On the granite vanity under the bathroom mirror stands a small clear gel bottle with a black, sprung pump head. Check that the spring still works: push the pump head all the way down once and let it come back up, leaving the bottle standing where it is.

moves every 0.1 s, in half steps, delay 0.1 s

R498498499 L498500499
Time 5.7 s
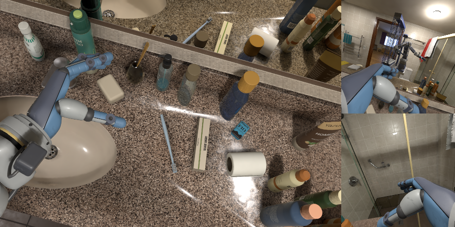C566 R586603165557547567578494438081t513490603i518589604m503590605r489590602e466553128 L491595298590534528526512404081t513510603i518411604m503411605r489410602e488550196

Lt506497501i500497499m500499500
Lt531478501i501492497m500492499r500497499
Lt549452489i503479488m500481496r499489496
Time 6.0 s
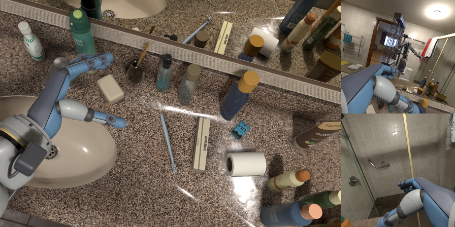C566 R586603165557547567578494438081t513490603i518589604m503590605r489590602e466553128 L491595298590534528526512404081t516509604i518410604m503410605r489410602e488550196

Lt543430472i504473481m500470487r497477487
Lt511424460i504477481m500471483r496474483
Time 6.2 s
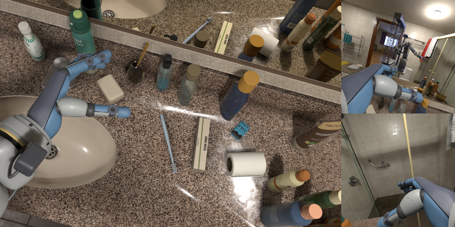C566 R586603165557547567578494438081t513490603i518589604m503590605r489590602e466553128 L491595298590534528526512404072t552482601i519398598m503397603r489403600e488550196

Lt489445468i502486486m500484489
Li501497497m500492493r499492493
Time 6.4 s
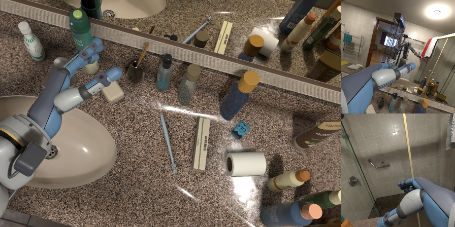C566 R586603165557547567578494438081t513490603i518589604m503590605r489590602e466553128 L491595298590534528526512404039t566432573i522383586m503378592r486385588e488550196

Lt490491496i499501501r499497497
Lt495504504i494521516m500518512r500508507
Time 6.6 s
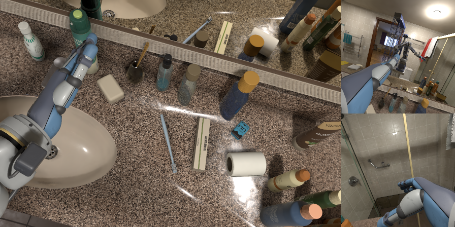C566 R586603165557547567578494438081t513490603i518589604m503590605r489590602e466553128 L491595298590534528526512404026t553417564i522382584m503375589r486381585e488550196

Lt492517510i492549523m500563513r502542517
Lt484529509i494567517m501585484r505577500
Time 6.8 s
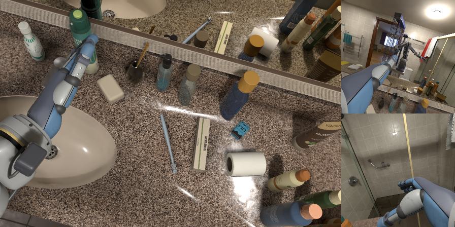C566 R586603165557547567578494438081t513490603i518589604m503590605r489590602e466553128 L491595298590534528526512404017t550418567i519392594m503384596r485385588e488550196

Lt475537501i498555506m502566464r506574467
L497498501t477531496i500531498m502530465r504544455
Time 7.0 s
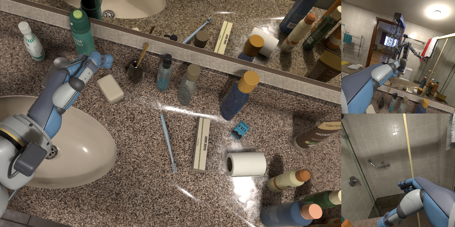C566 R586603165557547567578494438081t513490603i518589604m503590605r489590602e466553128 L491595298590534528526512404000t539435574i514436608m504449592r489440597e488550196

Lt484521495i501515497m501506485
Lt492510496i500507499m500502494
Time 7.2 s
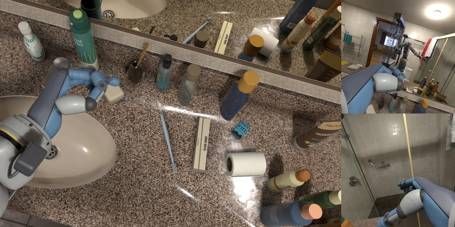C566 R586603165557547567578494438081t513490603i518589604m503590605r489590602e466553128 L491595298590534528526512404000t525455571i514454606m505463569r491466562e488550196

Lt496505498m500501495r500500497
L500508504496500503500t498502499m500500496
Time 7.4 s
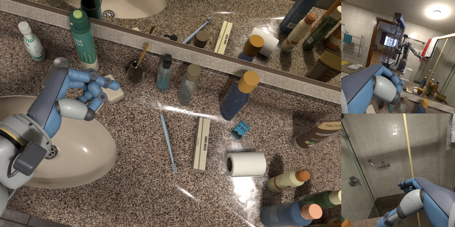C566 R586603165557547567578494438081t513490603i518589604m503590605r489590602e466553128 L491595298590534528526512404000t520461569i514458605m505464566r491466556e488550196

L502520510493498505500t499501499
L504536518486496511500t499500499
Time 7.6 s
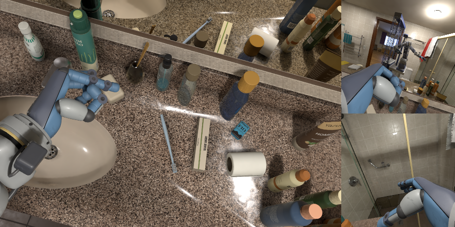C566 R586603165557547567578494438081t513490603i518589604m503590605r489590602e466553128 L491596299589535528526511404000t519463568i514460604m505464563r491466556e488550197

L504552527477496518500
L504562531475494523500t499500500
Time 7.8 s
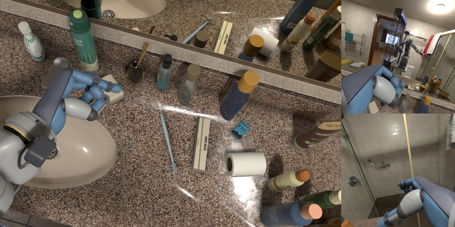C566 R586603165557547567578494438081t513490603i518589604m503590605r489590602e466553128 L492601301587541527527506404000t518463567i515461604m505463563r491466556e489550200

L503566533474492525500
L500566534476492528500
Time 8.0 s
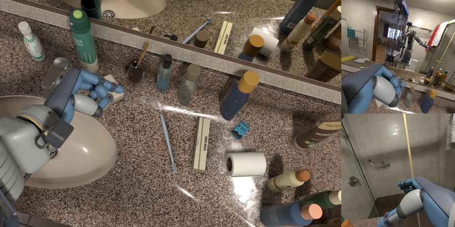C566 R586603165557547567578494438081t513490603i518589604m503590605r489590602e466553128 L492609305582552524529499404000t518463567i515461604m505463563r491466556e489550203

L496566534478492529500
L496562534482492531500
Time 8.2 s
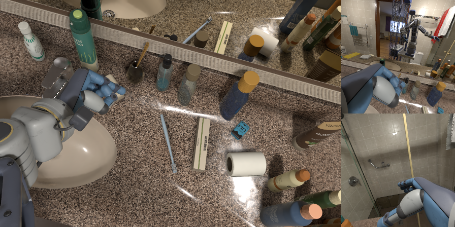C566 R586603165557547567578494438081t513490603i518589604m503590605r489590602e466553128 L492616308575562521532494405000t518463567i515461604m505463563r491466556e489550208

L495560536485490533500
L493556539489490535500
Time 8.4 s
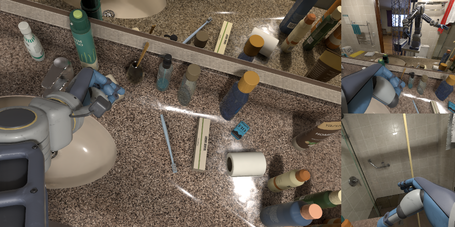C566 R586603165557547567578494438081t513490603i518589604m503590605r489590602e466553128 L491624312567572519536491407000t518463567i515461604m505463563r491466556e490550212

L492552541491490534500
L493544544496492534500
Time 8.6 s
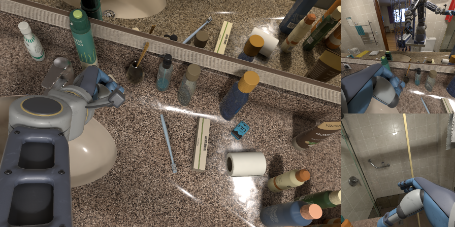C566 R586603165557547567578494438081t513490603i518589604m503590605r489590602e466553128 L490630317556581518540493409000t518463567i515461604m505463563r491466556e491551217

L496538547501492537500
L500534552506494537500
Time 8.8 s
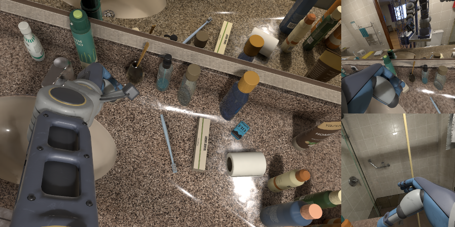C566 R586603165557547567578494438081t513490603i518589604m503590605r489590602e466553128 L490635322544588519543497410000t518463567i515461604m505463563r491466556e493552222

L504528556511496535500
L509524552512498529500
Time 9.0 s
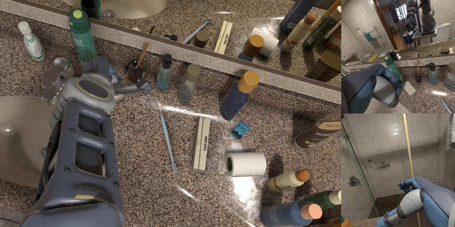C566 R586603165557547567578494438081t513490603i518589604m503590605r489590602e466553128 L490639328531592522545506411000t518463567i515461604m505463563r491466556e495554228

L512514542513498523500
L513506536513500518500
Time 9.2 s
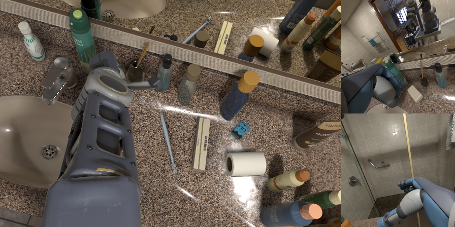C566 R586603165557547567578494438081t513490603i518589604m503590605r489590602e466553128 L491642333521594526544515412000t518463567i515461604m505463563r491466556e493555232

L516504538514502516500
L528508546520504517500
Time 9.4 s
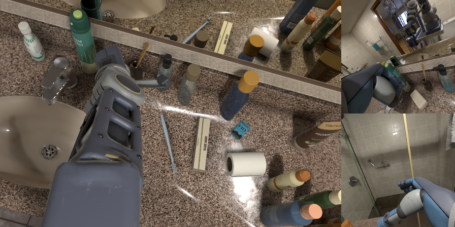C566 R586603165557547567578494438081t513490603i518589604m503590605r489590602e466553128 L492642338515594531543522412000t518463567i515461604m505463563r491466556e493556236

L543510556527508518500
L555510558530510516500e494530560
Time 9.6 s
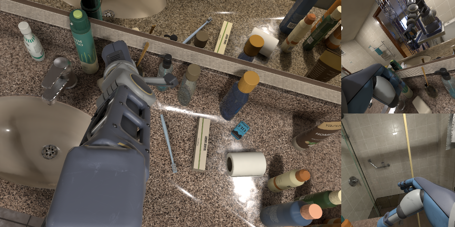C566 R586603165557547567578494438081t513490603i518589604m503590605r489590602e466553128 L496644343509592539539532414000t518463567i515461604m505463563r491466556e492559241

L564512556531512514500
L565520548531514509500
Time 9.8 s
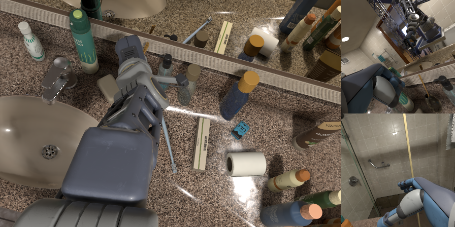C566 R586602165557547567578494438081t513490603i518589604m503590605r489590602e466553128 L502645350506587549533544417000t518463567i515461604m505463563r491466556e492563248

L568528538529514504500
L556534527524512501500
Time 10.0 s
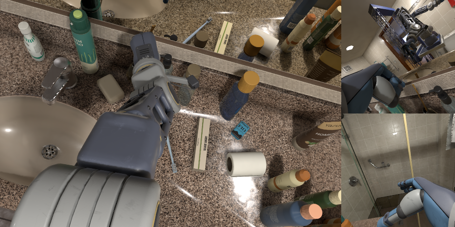C566 R586603165557547567578494438081t513490603i518589604m503590605r489590602e466553128 L510647356506581558527554421000t518463567i515461604m505463563r491466556e493568255

L543540518518512500500
L527538509510508498500
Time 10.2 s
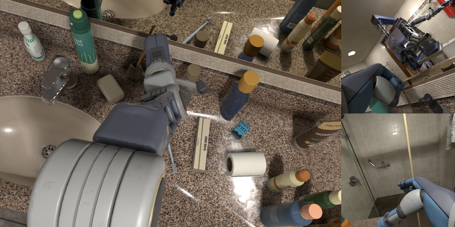C566 R586603165557547567578494438081t513490603i518589604m503590605r489590602e466553128 L516651358509576564524561424000t518463567i515461604m505463563r491466556e494572261

L512530504
L502516501503502499500
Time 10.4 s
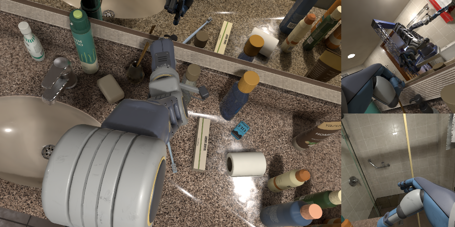C566 R586603165557547567578494438081t513490603i518589604m503590605r489590602e466553128 L519655359511574566522563425000t518463567i515461604m505463563r491466556e495575264

L498506499
hold
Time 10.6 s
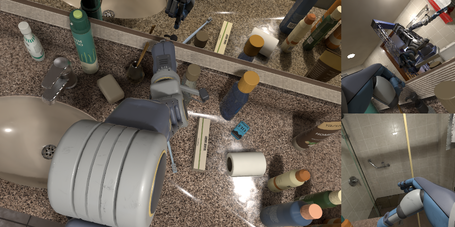C566 R586603165557547567578494438081t513490603i518589604m503590605r489590602e466553128 L519657359511574567522564426000t518463567i515461604m505463563r491466556e494576265

hold
hold
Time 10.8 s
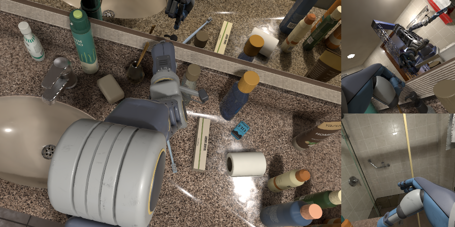C566 R586603165557547567578494438081t513490603i518589604m503590605r489590602e466553128 L519657359511574567522564426000t518463567i515461604m505463563r491466556e494576265

hold
hold
L495498497
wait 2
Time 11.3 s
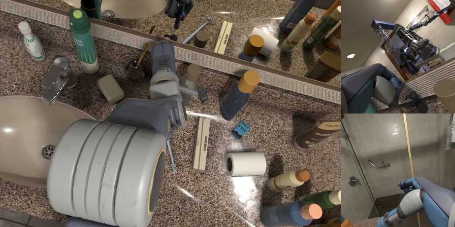C566 R586603165557547567578494438081t513490603i518589604m503590605r489590602e466553128 L519657359511574567522564426000t518463567i515461604m505463563r491466556e494575264

hold
L500506504
L500516509e494516515
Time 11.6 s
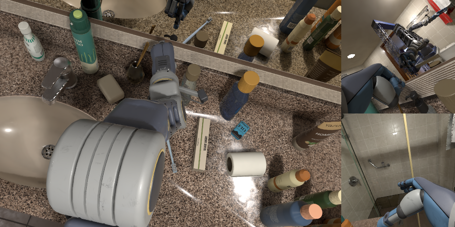C566 R586603165557547567578494438081t513490603i518589604m503590605r489590602e466553128 L519658360511574567522564426000t518463567i515461604m505463563r491466556e494576265

L500526509
L497528505
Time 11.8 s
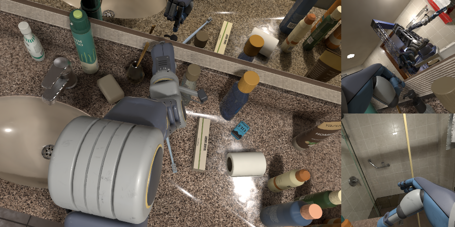C566 R586603165557547567578494438081t513490603i518589604m503590605r489590602e466553128 L519660361511574567522564426000t518463567i515461604m505463563r491466556e494578267

L499524502
L499516497
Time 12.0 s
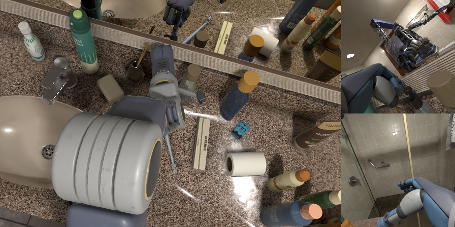C566 R586603165557547567578494438081t513490603i518589604m503590605r489590602e466553128 L519663361511574567522563426000t518463567i515461604m505463563r491466556e494580269

L499512497
L497512496
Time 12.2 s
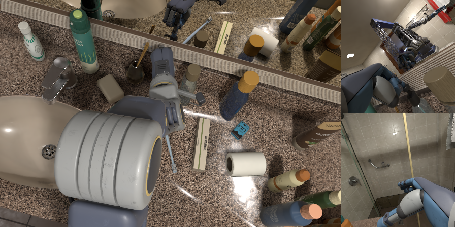C566 R586602165557547567578494438081t513490603i518589604m503590605r489590602e466553128 L519665361511574567522564426000t518463567i514460605m505463563r491466556e494581270

L497516496
L500518496
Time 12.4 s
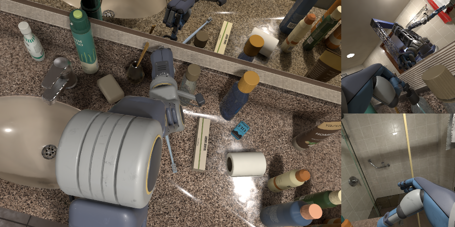C566 R586603165557547567578494438081t513490603i518589604m503590605r489590602e466553128 L519665361511573567522564426000t518463567i514459605m505463563r491466556e494582270

L500520496
L497522496i500501500
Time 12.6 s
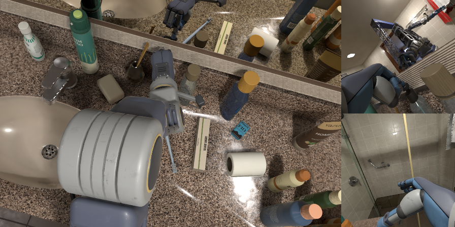C566 R586603165557547567578494438081t513490603i518589604m503590605r489590602e466553128 L519666360511573567522564427000t518463567i514458605m505463563r491466556e494582271

L497524496
L497526496i501504499
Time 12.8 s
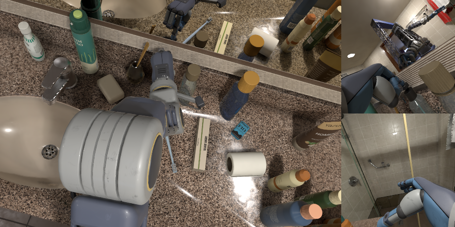C566 R586603165557547567578494438081t513490603i518589604m503590605r489590602e466553128 L519667360511573568522565427000t518463567i513454606m505463563r491466556e494583271

L499526497i501507498
L499524497i501510497
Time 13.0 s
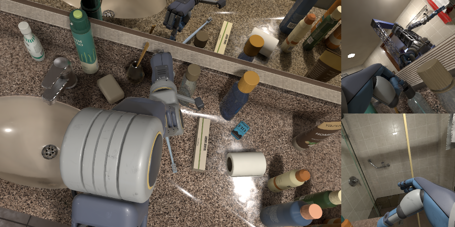C566 R586603165557547567578494438081t513490603i518589604m503590605r489590602e466553128 L519668360511572568522565427000t518463567i514452607m505463563r491466556e495584272

Li501511497
L496522498i502512496
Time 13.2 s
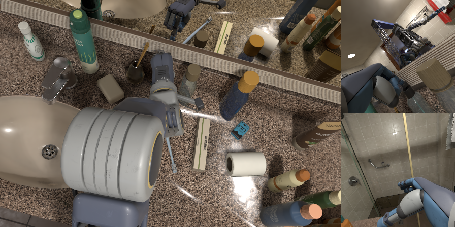C566 R586603165557547567578494438081t513490603i518589604m503590605r489590602e466553128 L520668360511572568522565427000t518463567i513452607m505463563r491466556e495584272

Li502513496
Li502513496
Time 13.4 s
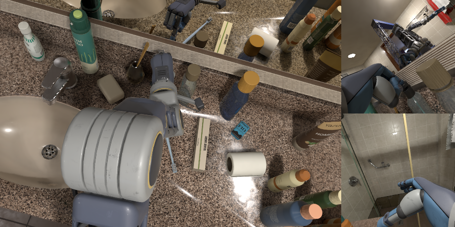C566 R586603165557547567578494438081t513490603i518589604m503590605r489590602e466553128 L519668360511572568522565428000t518463567i514455606m505463563r491466556e495584272

hold
Li502512496
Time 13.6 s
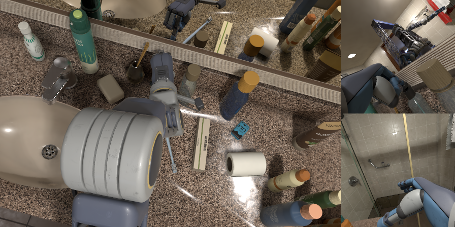C566 R586603165557547567578494438081t513490603i518589604m503590605r489590602e466553128 L519668360511572568522565428000t518463567i514455606m505463563r491466556e495584272

hold
L498520499i502513495
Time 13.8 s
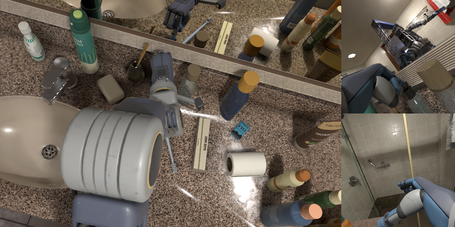C566 R586603165557547567578494438081t513490603i518589604m503590605r489590602e466553128 L519668360511572568522565428000t518463567i514455606m505463563r491466556e495584272

L498516499i502514495
L497508501i503515494
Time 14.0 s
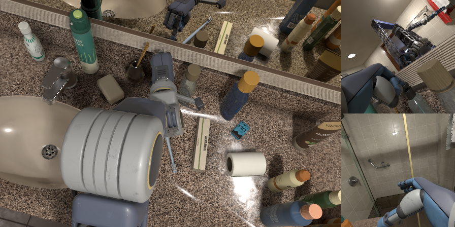C566 R586603165557547567578494438081t513490603i518589604m503590605r489590602e466553128 L519668360511572568522565427000t518463567i514456606m505463563r491466556e495584272

L496500503
L496494503i503515494
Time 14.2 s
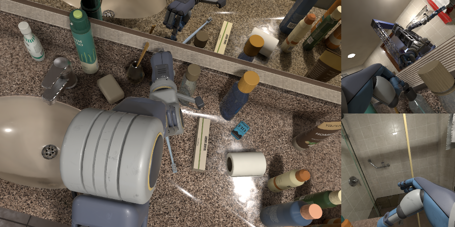C566 R586603165557547567578494438081t513490603i518589604m503590605r489590602e466553128 L519666361511573568522565427000t518463567i514459605m505463563r491466556e495583271

L496490503
L499482502e494488490
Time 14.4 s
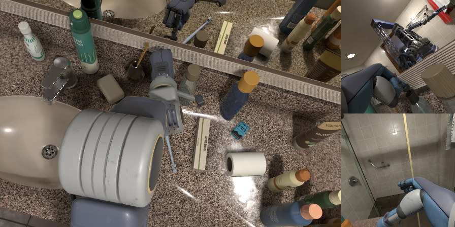C566 R586603165557547567578494438081t513490603i518589604m503590605r489590602e466553128 L519665361511573567522564426000t518463567i515464603m505463563r491466556e495581270

L498470499i502511495e492480485
L497454492e497468471
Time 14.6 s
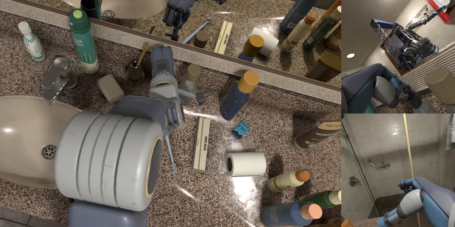C566 R586602165557547567578494438081t513490603i518589604m503590605r489590602e466553128 L519662361511574567522564426000t518464568i516466602m505463563r491466556e494579268

L495440484i500501500e499458459
L494434472i499497501e497452449
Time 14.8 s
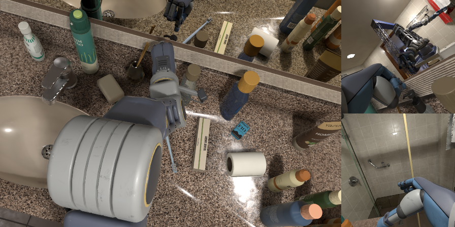C566 R586603165557547567578494438081t513490603i518589604m503590605r489590602e466553128 L519656359511574567522564426000t517464568i516467602m505463563r491466556e494575264

L492432464i499496502
L492440464
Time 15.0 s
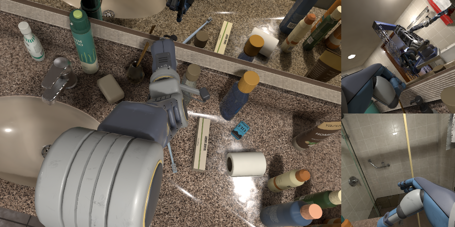C566 R586602165557547567578494438081t513490603i518589604m503590605r489590602e466553128 L518648356511574567522564426000t518463568i515464603m505463563r491466556e493569257

L492450467i499497501
L494464477
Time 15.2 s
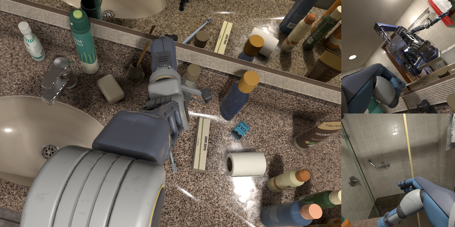C566 R586602165557547567578494438081t513490603i518589604m503590605r489590602e466553128 L518643352511574567522564426000t518463568i515462604m505463563r491466556e493565252

L495478484
L496490491
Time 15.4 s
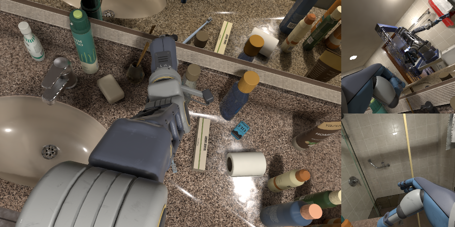C566 R586602165557547567578494438081t513490603i518589604m503590605r489590602e466553128 L517640350511574567522564426000t518463568i515462604m505463563r491466556e493563249

hold
hold
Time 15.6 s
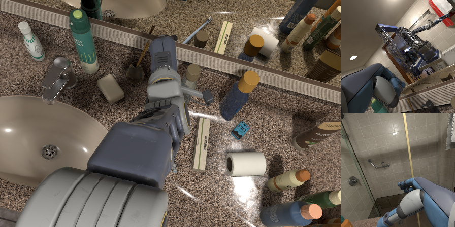C566 R586603165557547567578494438081t513490603i518589604m503590605r489590602e466553128 L517640350511574567522564426000t518463568i515462604m505463563r491466556e493563249

hold
hold
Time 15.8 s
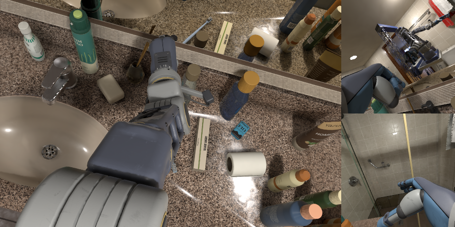C566 R586602165557547567578494438081t513490603i518589604m503590605r489590602e466553128 L517640350511574567522564426000t518463568i515462604m505463563r491466556e493563249

hold
hold
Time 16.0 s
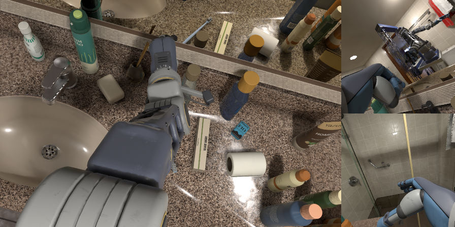C566 R586603165557547567578494438081t513490603i518589604m503590605r489590602e466553128 L517640350511574567522564426000t518463568i515462604m505463563r491466556e493563249

hold
hold
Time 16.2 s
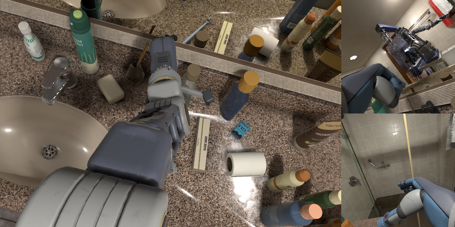C566 R586603165557547567578494438081t513490603i518589604m503590605r489590602e466553128 L517640350511574567522564426000t518463568i515462604m505463563r491466556e493563249

hold
hold
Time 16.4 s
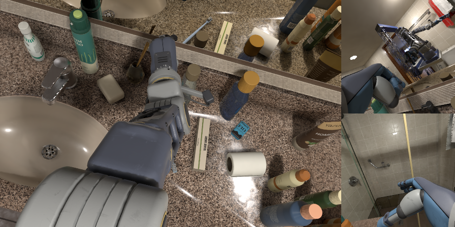C566 R586603165557547567578494438081t513490603i518589604m503590605r489590602e466553128 L517640350511574567522564426000t518463568i515462604m505463563r491466556e493563249

hold
hold
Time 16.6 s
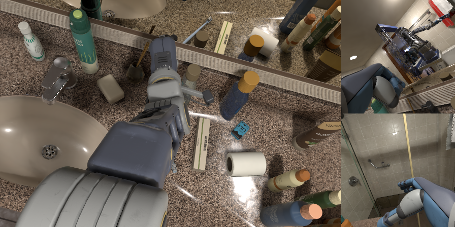C566 R586603165557547567578494438081t513490603i518589604m503590605r489590602e466553128 L517640350511574567522564426000t518463568i515462604m505463563r491466556e493563249

hold
hold
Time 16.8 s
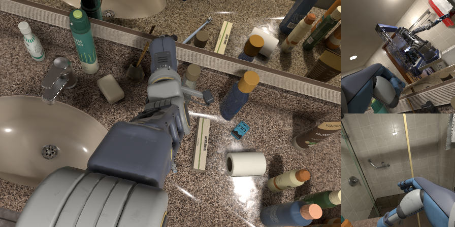C566 R586603165557547567578494438081t513490603i518589604m503590605r489590602e466553128 L517640350511574567522564426000t518463568i515462604m505463563r491466556e493563249

hold
hold
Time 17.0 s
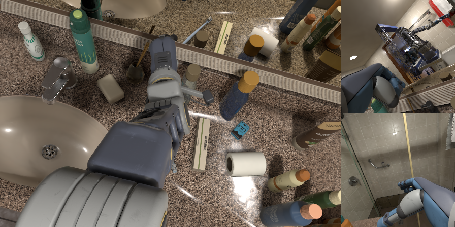C566 R586603165557547567578494438081t513490603i518589604m503590605r489590602e466553128 L517640350511574567522564426000t518463568i515462604m505463563r491466556e493563249

hold
hold
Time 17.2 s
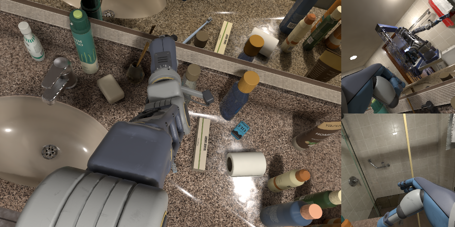C566 R586603165557547567578494438081t513490603i518589604m503590605r489590602e466553128 L517640350511574567522564426000t518463568i515462604m505463563r491466556e493563249

hold
hold
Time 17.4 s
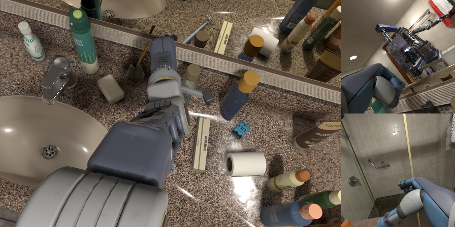C566 R586603165557547567578494438081t513490603i518589604m503590605r489590602e466553128 L517640350511574567522564426000t518463568i515462604m505463563r491466556e493563249

done
